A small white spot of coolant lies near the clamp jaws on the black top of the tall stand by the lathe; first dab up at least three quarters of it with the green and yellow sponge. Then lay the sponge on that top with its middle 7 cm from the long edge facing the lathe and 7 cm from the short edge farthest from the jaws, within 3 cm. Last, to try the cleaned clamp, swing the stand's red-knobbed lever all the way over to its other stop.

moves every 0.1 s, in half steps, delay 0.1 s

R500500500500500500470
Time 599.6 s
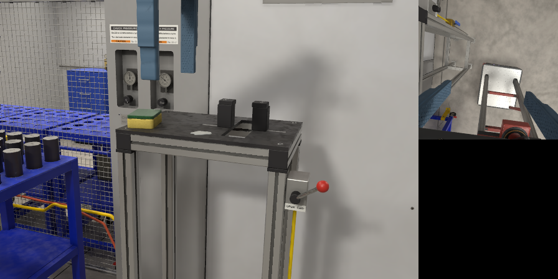C514 R486512401500600500467500405128e391482387

R496502512500506500500
R492508529500514500500
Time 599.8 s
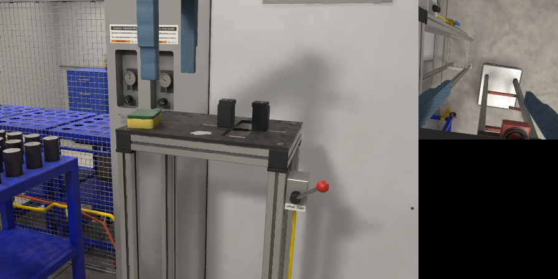C514 R486512401500600500466500406128e390482387

R485516557500524500500
R478522583500536500500
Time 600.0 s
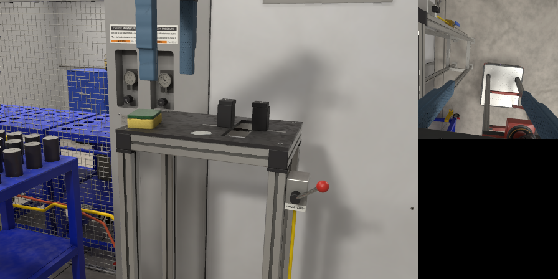C514 R485514407500600500458500409098e389481387

R472526600500544500500
R471528605502546499500
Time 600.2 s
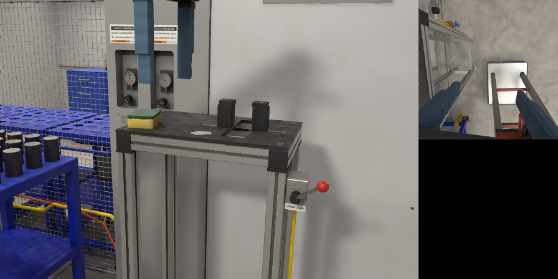C514 R482516417500600499445499417098e387481389

R471528605502546499500
R472528607502548499500
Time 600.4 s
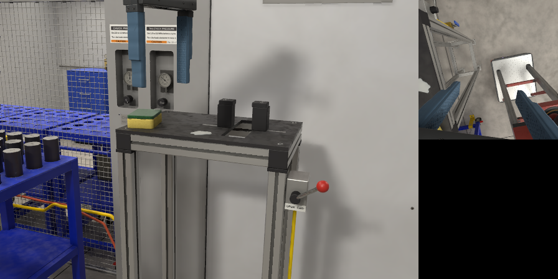C514 R479519428500600499432499427098e387481390

R470528608503548501500
R471528605503548501500
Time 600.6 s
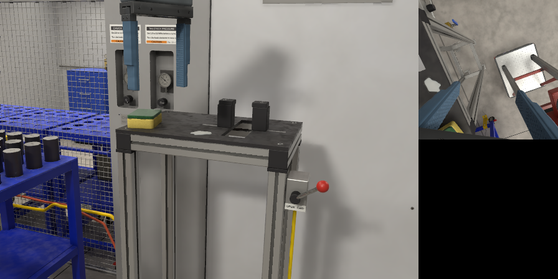C514 R476522439500600499420499440098e387481392

R471528605502546499500
R472528607502546499500
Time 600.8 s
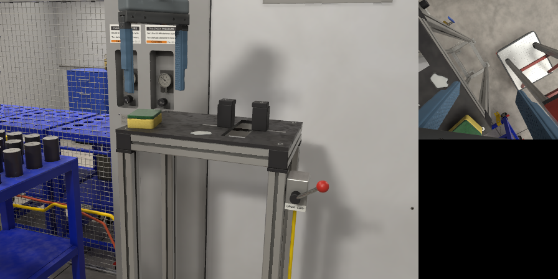C514 R473525450500600499411500455098e388482395

R470528608502548499500
R472528607503548501500
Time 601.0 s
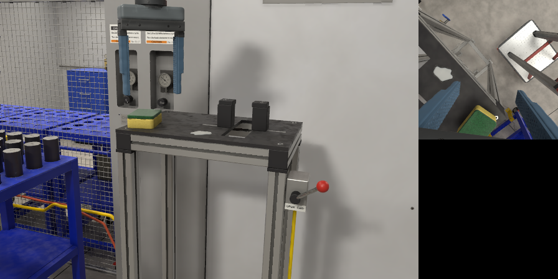C514 R470528461500600499404500471098e390482398

R471528605503546501500
R473528604502546499500
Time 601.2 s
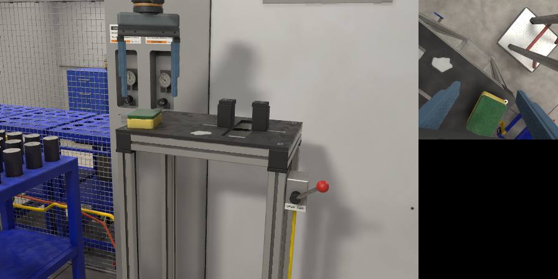C514 R467531472500600499401500487098e392484403

R476524590502540499500
R482520567503530501500
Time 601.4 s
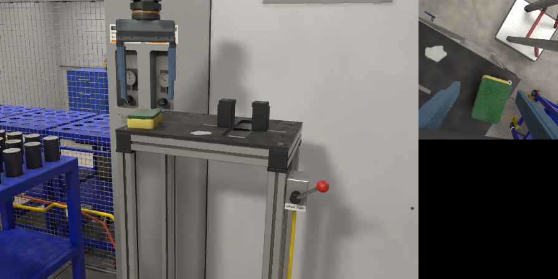C514 R464534482500600499400500502098e394485407

R491510538503516501500
R495504515502506499500
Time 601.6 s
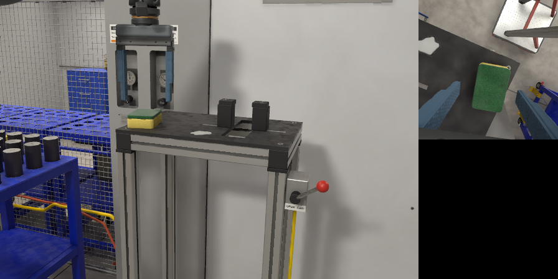C514 R463535486500600499400500509098e395486410

hold
hold
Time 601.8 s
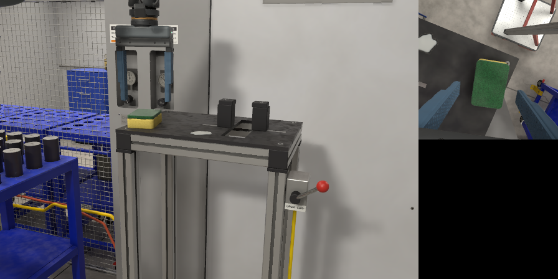C514 R463535486500600499401500510098e394486410

R500502500502500499497
R500512500
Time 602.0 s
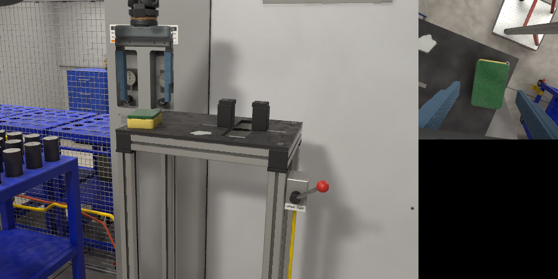C514 R463535486500600500401500510098e394486409

R499524498
R499540498
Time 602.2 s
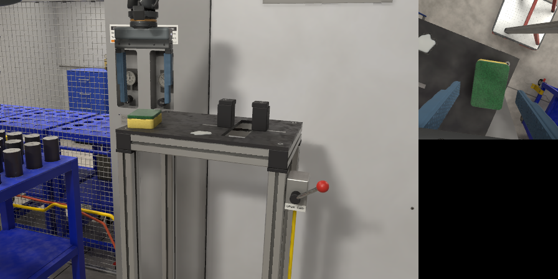C514 R463538486501600500401501510098e394485409

R499548496
R499544496500502500500
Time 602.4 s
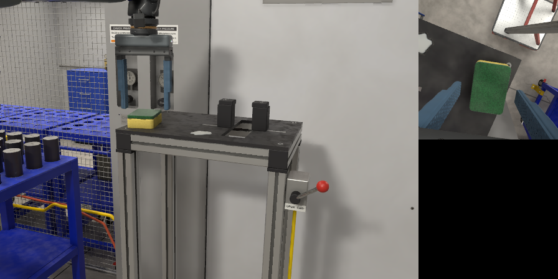C514 R462543486500600500401500510095e393485408

R499532496
R499518498
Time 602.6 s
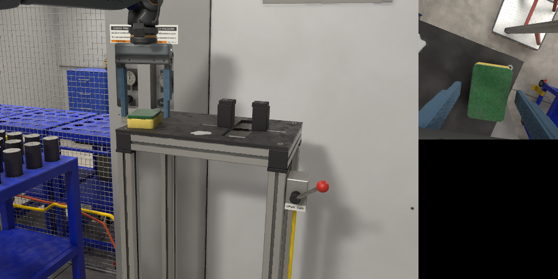C514 R462546486500600500401500511095e393485407

hold
hold
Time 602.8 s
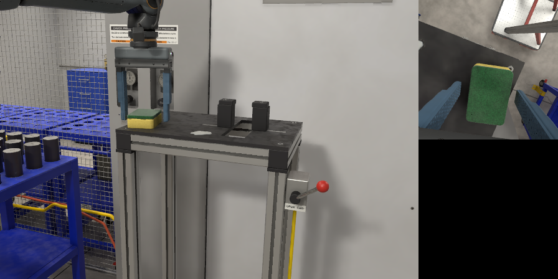C514 R462547486500600500401500511095e392485407

R500500500500500500460
R500500500500500500460
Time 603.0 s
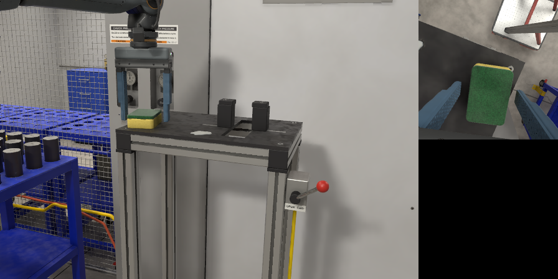C514 R462547486500600500401500511095e392485407

R500500500500500500460
hold
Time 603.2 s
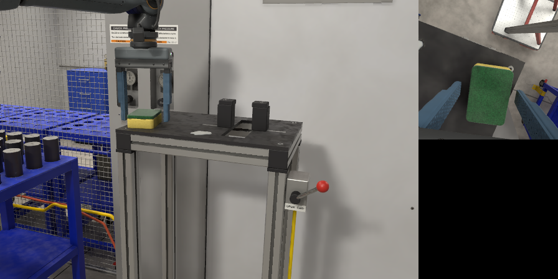C514 R462547486500600500401500511095e392485407

hold
R500500500500500500462
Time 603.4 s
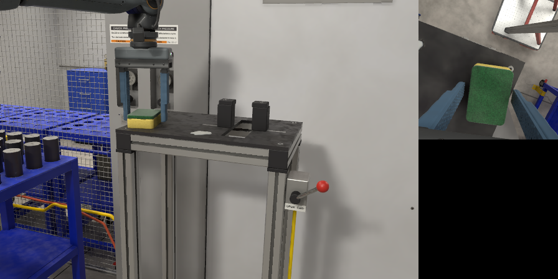C514 R462547486500600500401500511062e392485407

hold
hold
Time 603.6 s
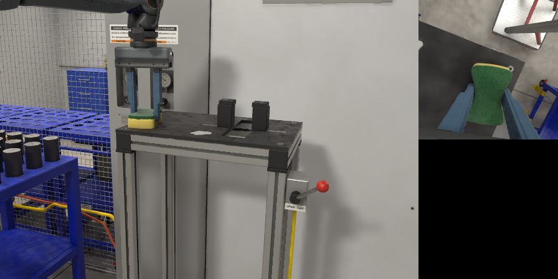C514 R462547486501600500401501511046e392485407

R500498500
R500488500
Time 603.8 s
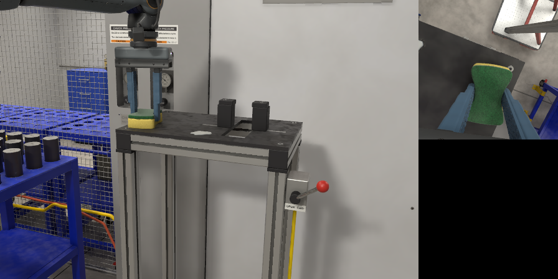C514 R462547486501600500401501511046e392485407

R500474500
R500466500
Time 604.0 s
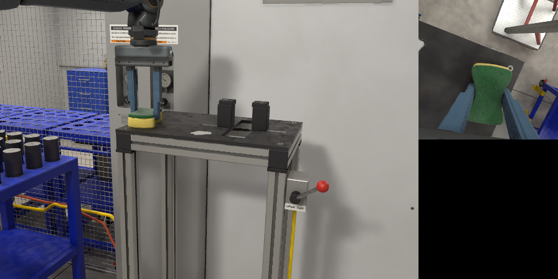C514 R462545486501600500401501511046e393485408

R500468500
R500480500
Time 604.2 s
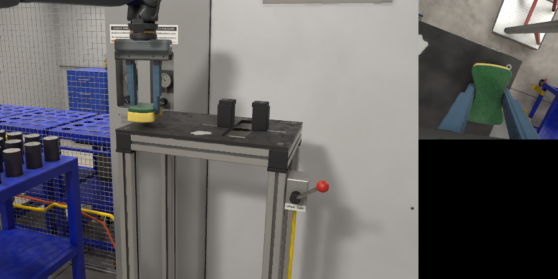C514 R462541486501600500401501511046e393485408

hold
hold
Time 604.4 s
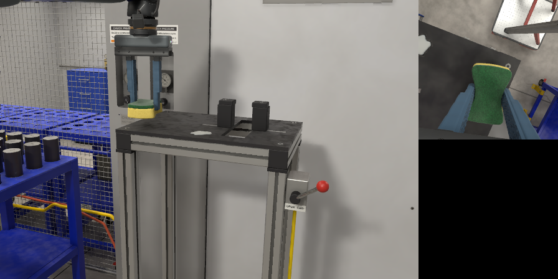C514 R462540486500600500401500511046e393485408

hold
R512500487
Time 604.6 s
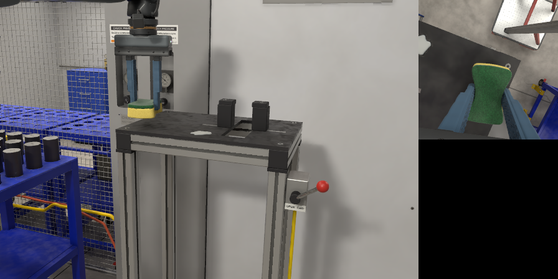C514 R462540486500600500401500511046e393485408

R529500474
R552498457
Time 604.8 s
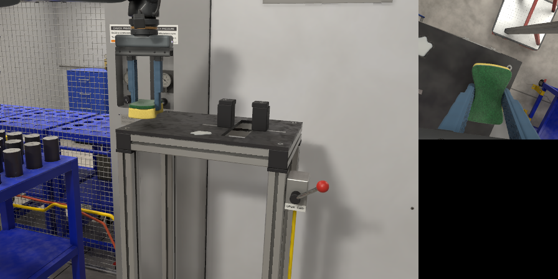C514 R465540483500600500401500511046e394485407

R569500446
R583500441
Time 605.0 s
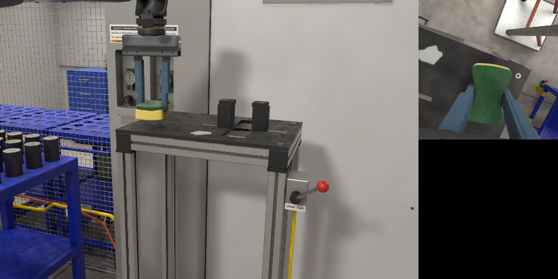C514 R472540478500600500401500511046e396485407

R588500445
R592500455
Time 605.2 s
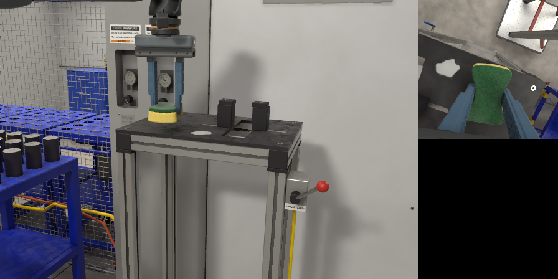C514 R481540472500600500401500511046e400487407

R590504462
R571516473
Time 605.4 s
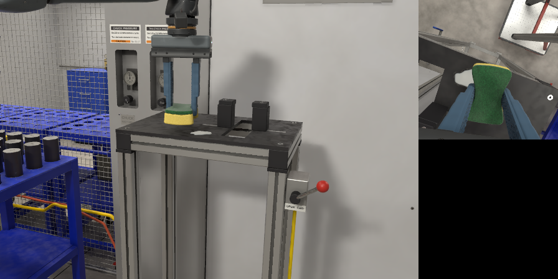C514 R490540468500600500401500511046e406489408

R547530482
R521536492
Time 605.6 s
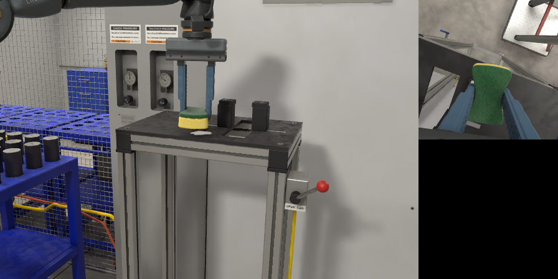C514 R496543466500600500401500511046e409490409

R507536497
R500522500
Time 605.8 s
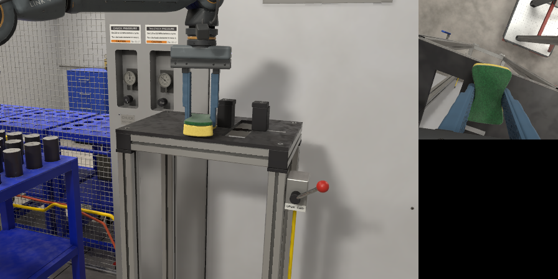C514 R497547466500600500401500511046e410490409

hold
hold
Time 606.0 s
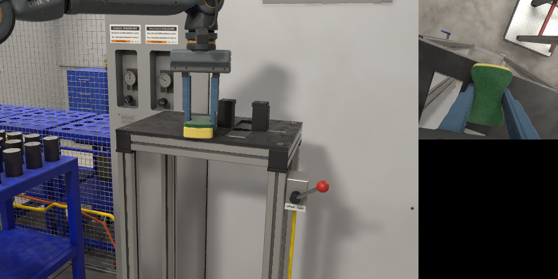C514 R497548466501600500401500511046e409490409

R498486501
R493470503
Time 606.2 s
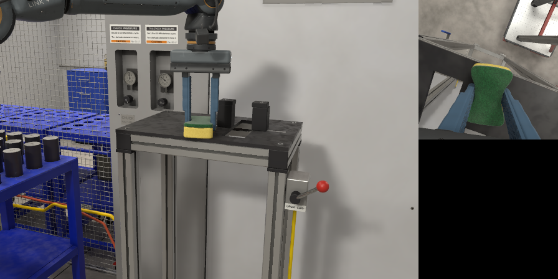C514 R497547466500600500401500511046e409490409

R468462512
R440466527
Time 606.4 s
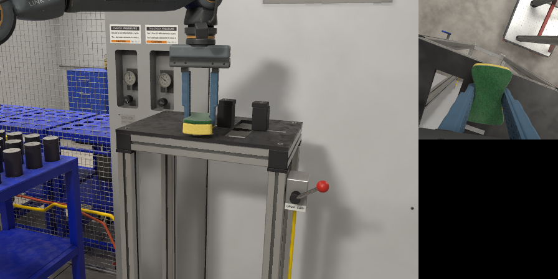C514 R495543467500600500401500511046e408490409

R421478547
R423492563
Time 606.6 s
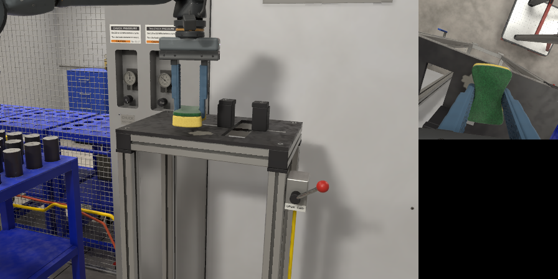C514 R486540471501600500401501511046e404488408

R436500580
R454500592
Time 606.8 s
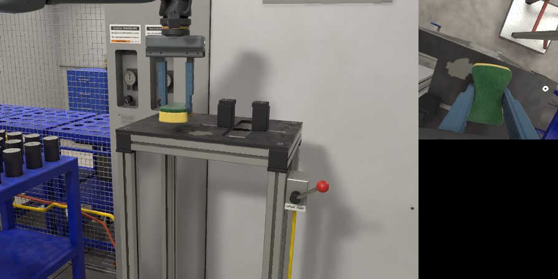C514 R479540479501600500401501511046e401488411

R474500600
R489502602501500502500
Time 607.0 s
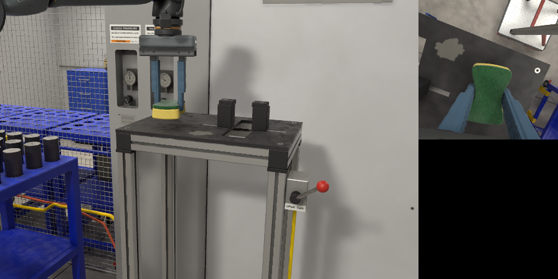C514 R476540490501600500401501511046e403490416

R505502603
R513504602
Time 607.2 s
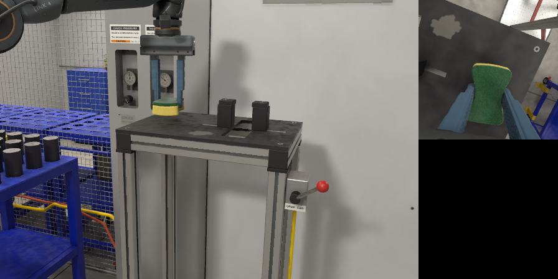C514 R476540500500600499401500511046e408495425

R515514586
R513524563
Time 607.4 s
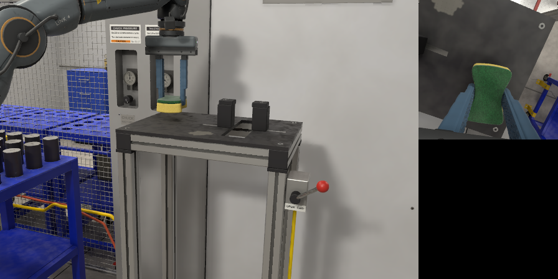C514 R478541510500600499401500511046e413502433

R508532533
R503534514
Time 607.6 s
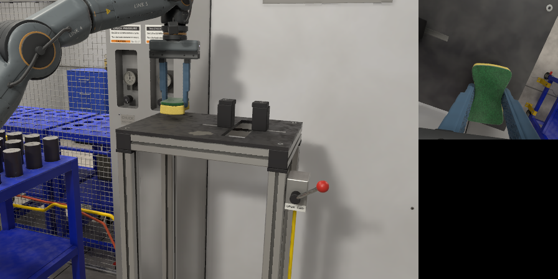C514 R479545514500600499401500511046e415505437

R501522502
hold
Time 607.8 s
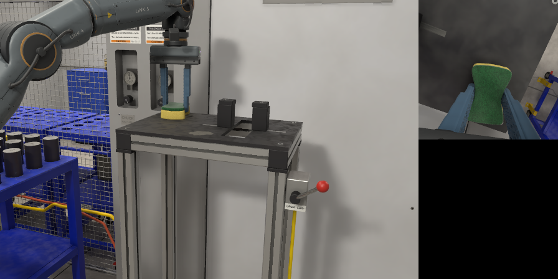C514 R479547515500600500401500511046e415505436

hold
hold
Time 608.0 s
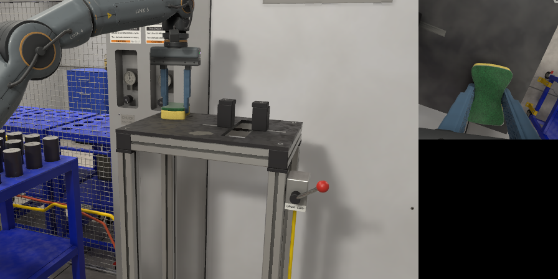C514 R479547515500600500401500511046e415505436

R500502500500500500534
hold
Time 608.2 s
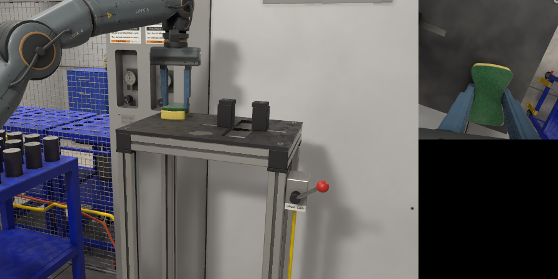C514 R479547515500600500401500511046e415505436

hold
hold
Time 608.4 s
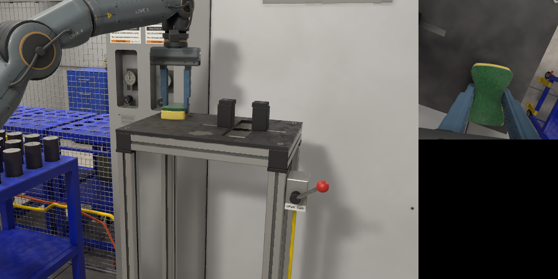C514 R479547515500600500401500511062e415505436

hold
hold
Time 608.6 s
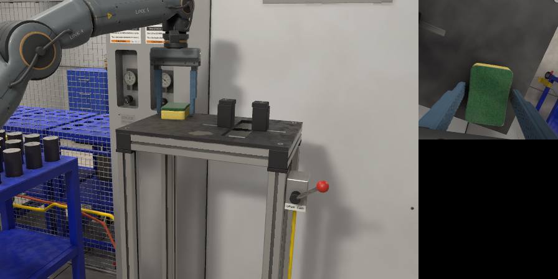C514 R479548515500600500401500511080e415505436

R500488500
R500468500
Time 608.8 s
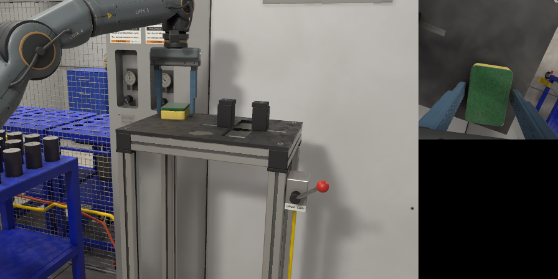C514 R479547515500600500401500511080e415505437

R504446488499496498464
R514430469500490496500
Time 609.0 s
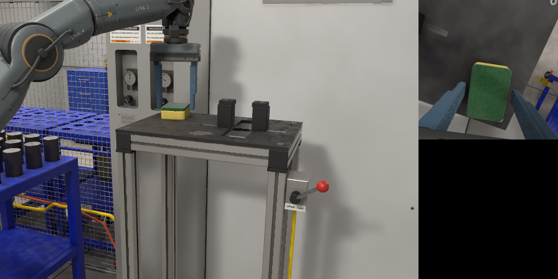C514 R479542514501600500401501510080e416506438

R527432441499482492500
R538452415498476490500
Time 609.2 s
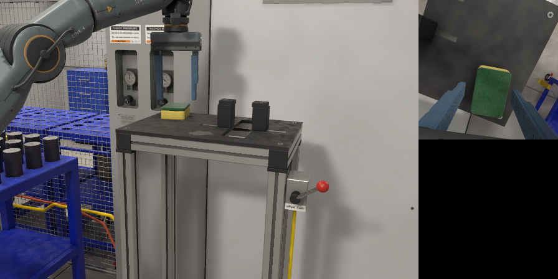C514 R482534509503600500400503504061e416505435

R544472400499470485500
R548480396499468485500
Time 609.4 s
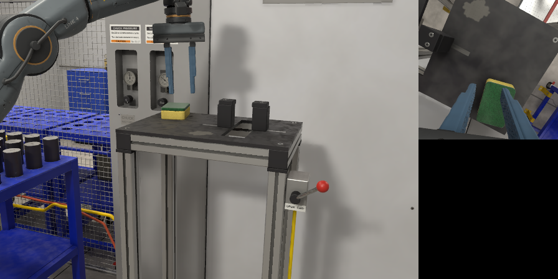C514 R486531498508600500401508494044e413499427

R554486399498468484500
R559494403498468484500
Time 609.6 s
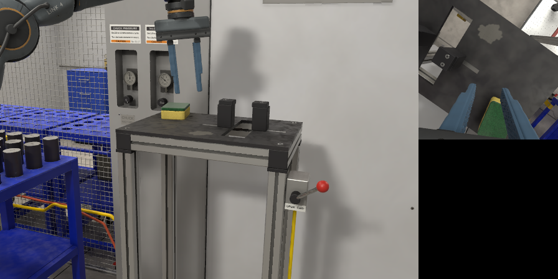C514 R492530488513599501403513482044e410494419

R559496403498468484500
R562500404498468484500
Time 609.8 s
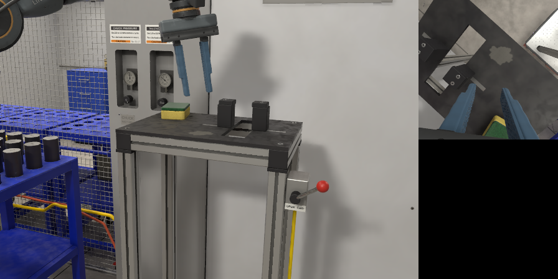C514 R498529478518598503406518471044e407490412

R567508406498468484500
R568510408498468484500
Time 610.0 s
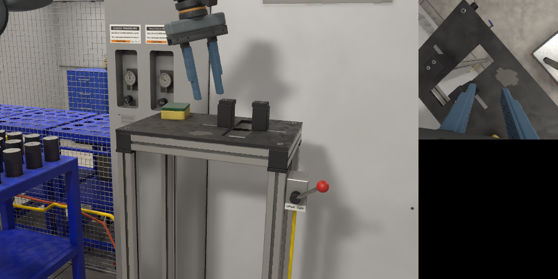C514 R505530468523597505412523460044e404488407

R572518413498468484500
R573522415498468484500
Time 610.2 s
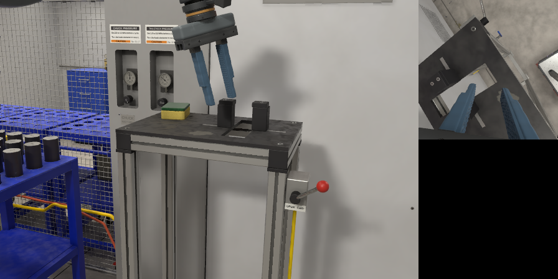C514 R512532459528596508418528449044e403486402

R571524417498470484500
R575528420499470485500
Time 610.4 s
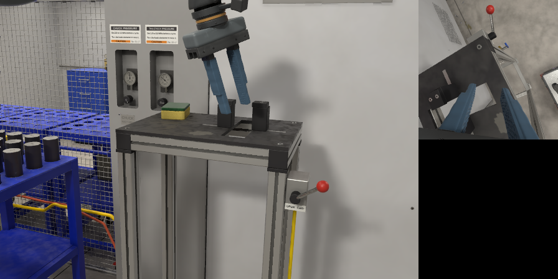C514 R520534450532594511426532441044e403486399

R575530422499470485500
R575532422498470484500
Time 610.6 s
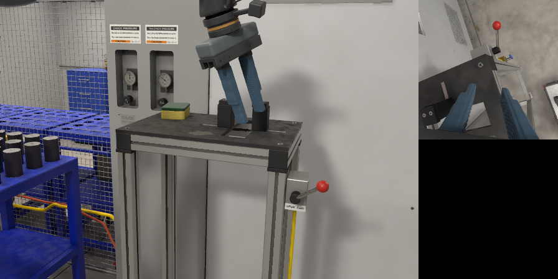C514 R528538442535592515435535433044e405486396

R573532421498470484500
R575532422498470484500
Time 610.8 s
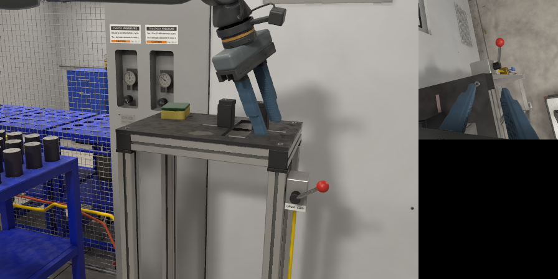C514 R535541434539590518445538426044e407486394

R574540429499472485500
R566552443500474487500
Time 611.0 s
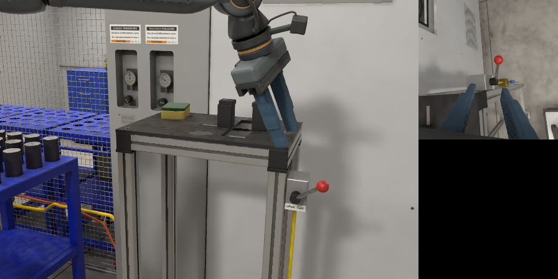C514 R543545426541588522455541420044e411488391

R555556464498482490500
R539552485500490494500
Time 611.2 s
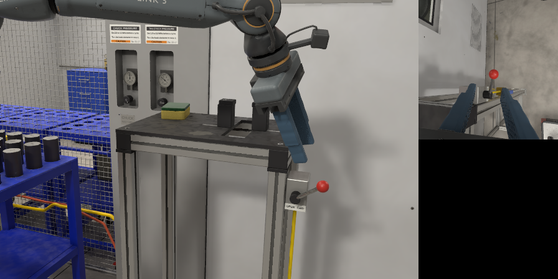C514 R549551422542587525463542417044e415489390

R521534499
R508516499
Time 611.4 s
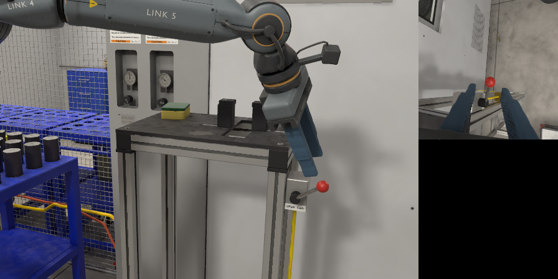C514 R552555422542587526465543417044e417490390

hold
R498500501
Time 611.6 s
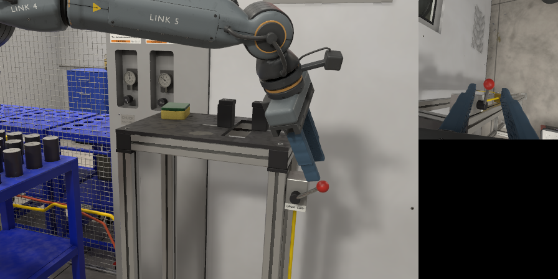C514 R552555422543587526465543417044e417490390

hold
R503506503
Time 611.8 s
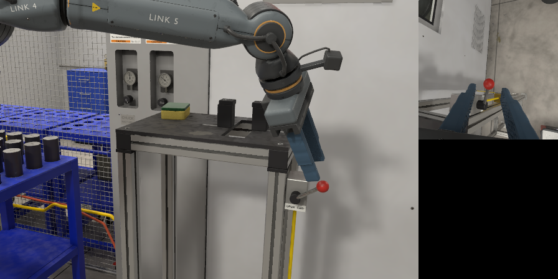C514 R552556422543587526465543417044e417490390

R510518505
R518534508
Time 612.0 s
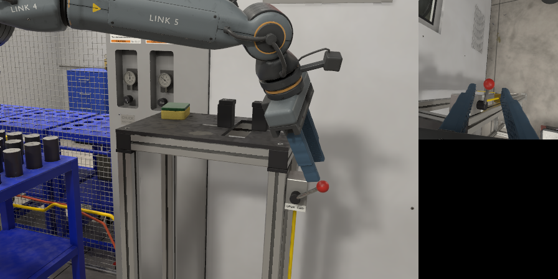C514 R553557422543587526465543417044e418491390

R523546510
R523548510
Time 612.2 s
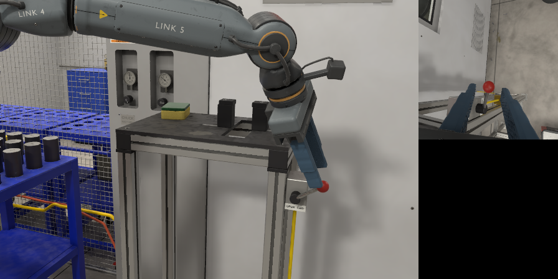C514 R555562423543587526464542417044e421492391

R521540509
R513526506
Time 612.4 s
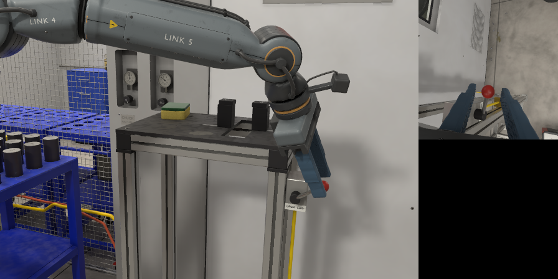C514 R557566424543587526464542417044e423494391

R505512502
hold
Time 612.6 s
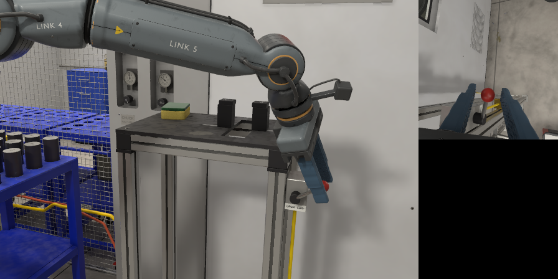C514 R558568425543587526465543417044e424494392

hold
R502500499500500500472
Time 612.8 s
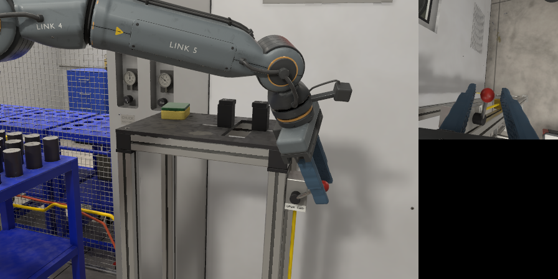C514 R558568425543587526465543417044e424494391

hold
R500500500
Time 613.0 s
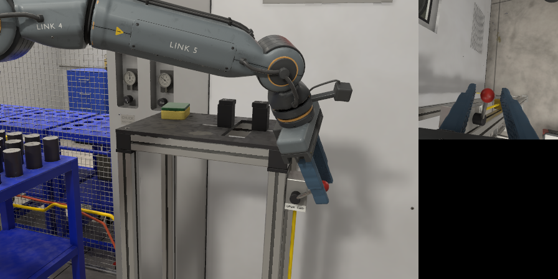C514 R558568425543587526465543417044e424494391

hold
hold
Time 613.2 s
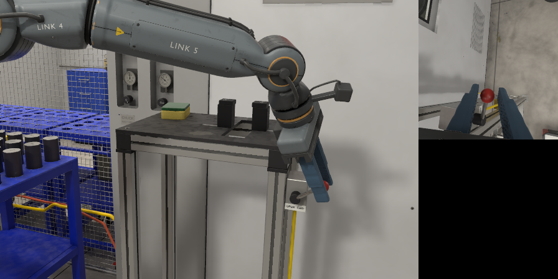C514 R558568425543586526465543417024e424494392

hold
R493494498
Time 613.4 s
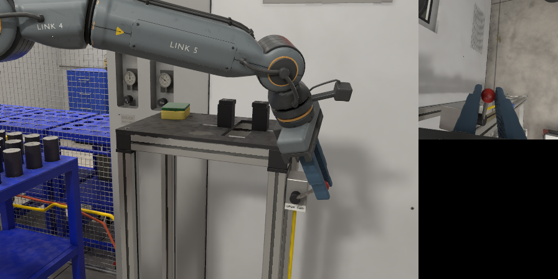C514 R558568425543586526465543417023e424494392

R484486502500500500492
R472478506
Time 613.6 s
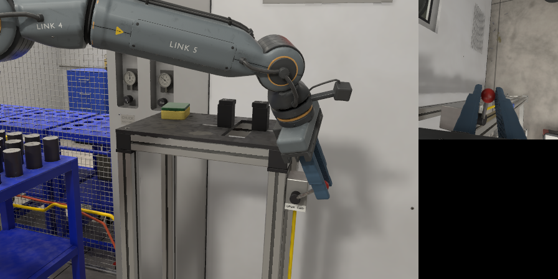C514 R557567425543586526466543417024e423494391

R465474509
R459478511
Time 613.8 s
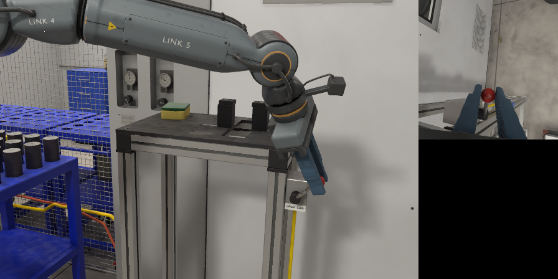C514 R554564426544586526466543416024e420492391

R457482512
R456488513
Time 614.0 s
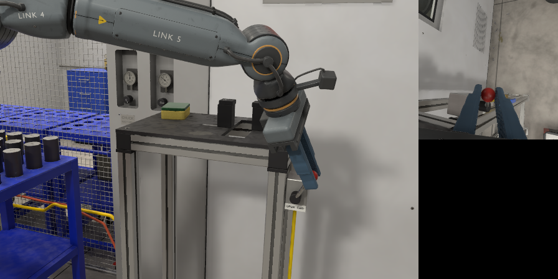C514 R551562428544586526466543416024e416490391

R459494511
R469498508
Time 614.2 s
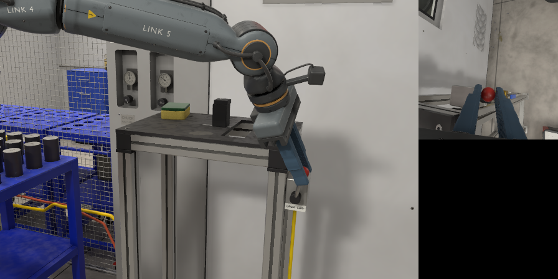C514 R547562429544586527466543417024e413488391

R482500503
hold
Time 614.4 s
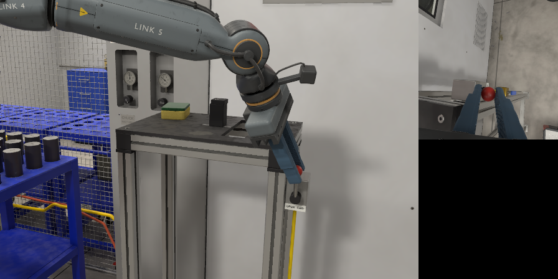C514 R545562429544586526466543417024e411488391

hold
R493502498499502503521
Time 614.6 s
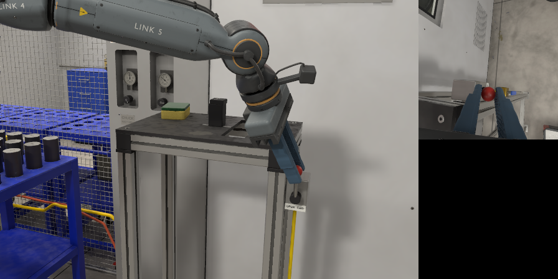C514 R545562429544586526466543417023e411488391

hold
hold
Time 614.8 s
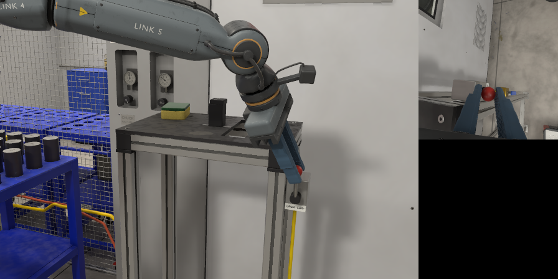C514 R545562429544586526466543417023e411488391

hold
hold
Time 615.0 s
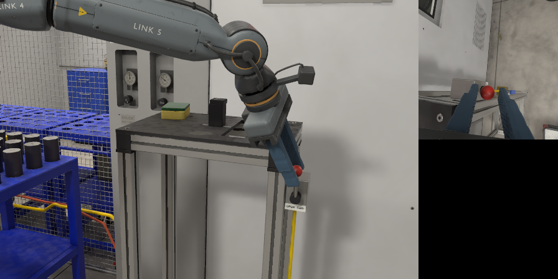C514 R544562429544586526465543417044e411488391

hold
R497492499
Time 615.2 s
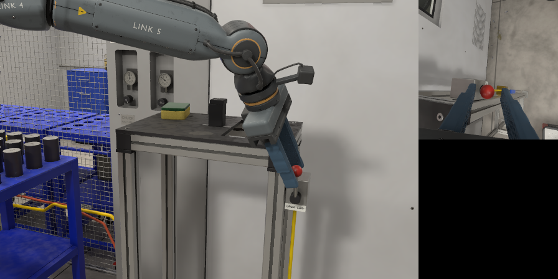C514 R544562429543586526465542417044e411488391

R492480495
R481462488
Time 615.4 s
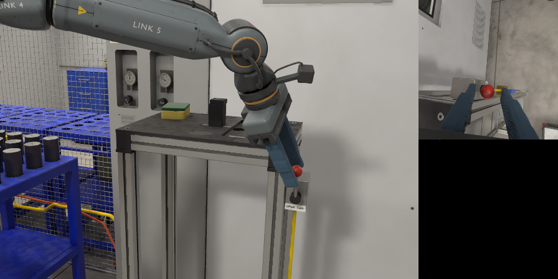C514 R544560429543586526465542417044e410487391

R472442483
R466430479501500502526
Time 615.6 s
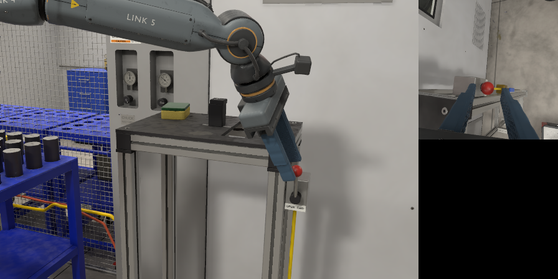C514 R541555427543586526465542417044e407486390

R464426477
R467436480
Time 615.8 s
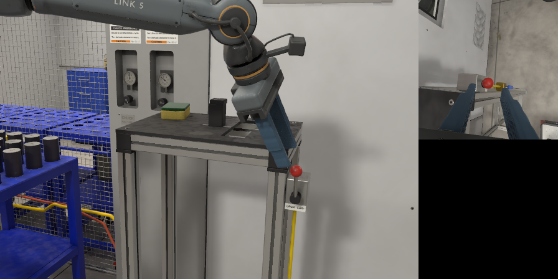C514 R537547425543587526464543417055e403485389

R476452488
R486474492
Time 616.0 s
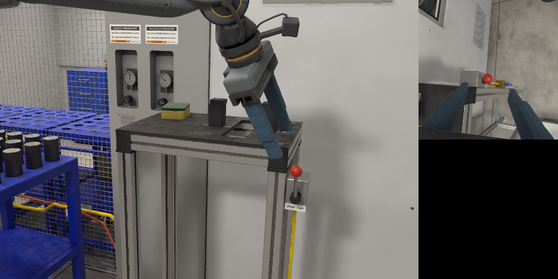C514 R534541423543587526464543417070e400484388

R494490496
hold
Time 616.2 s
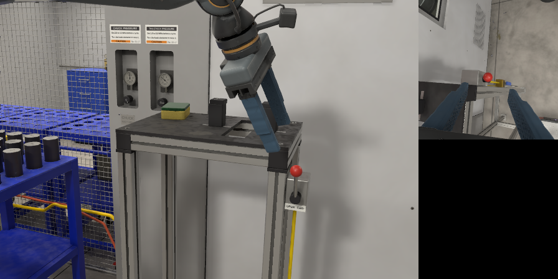C514 R533540423543587526464542417070e399484388

hold
hold
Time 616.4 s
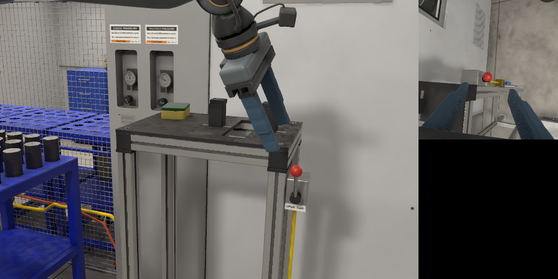C514 R534540423543587526464542417070e400484388

hold
hold
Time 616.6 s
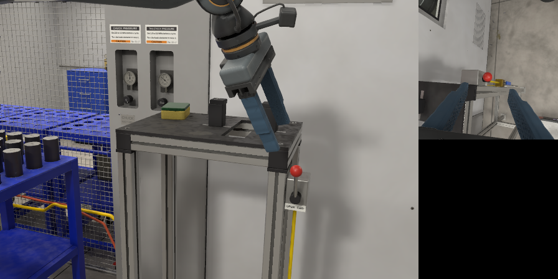C514 R534540423543587526464542417070e400484388

hold
hold
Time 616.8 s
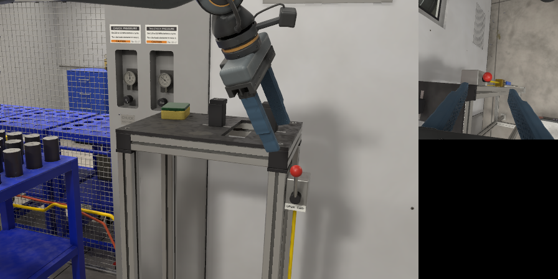C514 R534540423543587526464542417070e400484388

hold
hold
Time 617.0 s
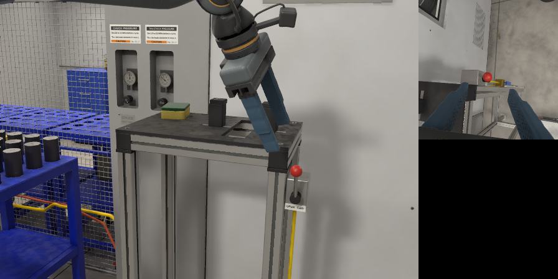C514 R534540423543587526464542417070e400484388

hold
hold
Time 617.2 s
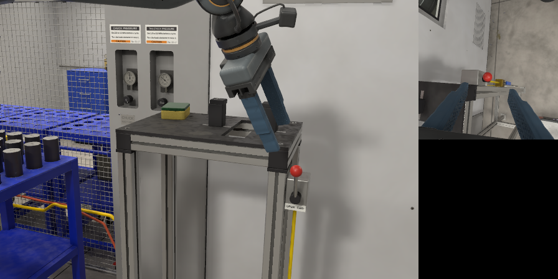C514 R534540423543587526464542417070e400484388

hold
hold
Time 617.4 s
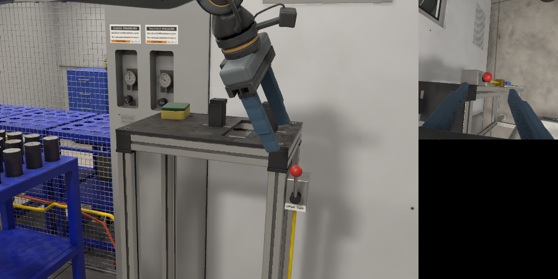C514 R534540423543587526464542417070e400484388

hold
hold
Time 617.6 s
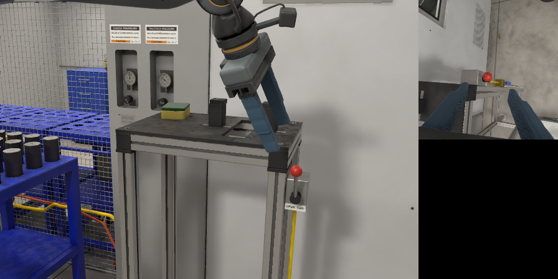C514 R534540423543587526464542417070e400484388

done
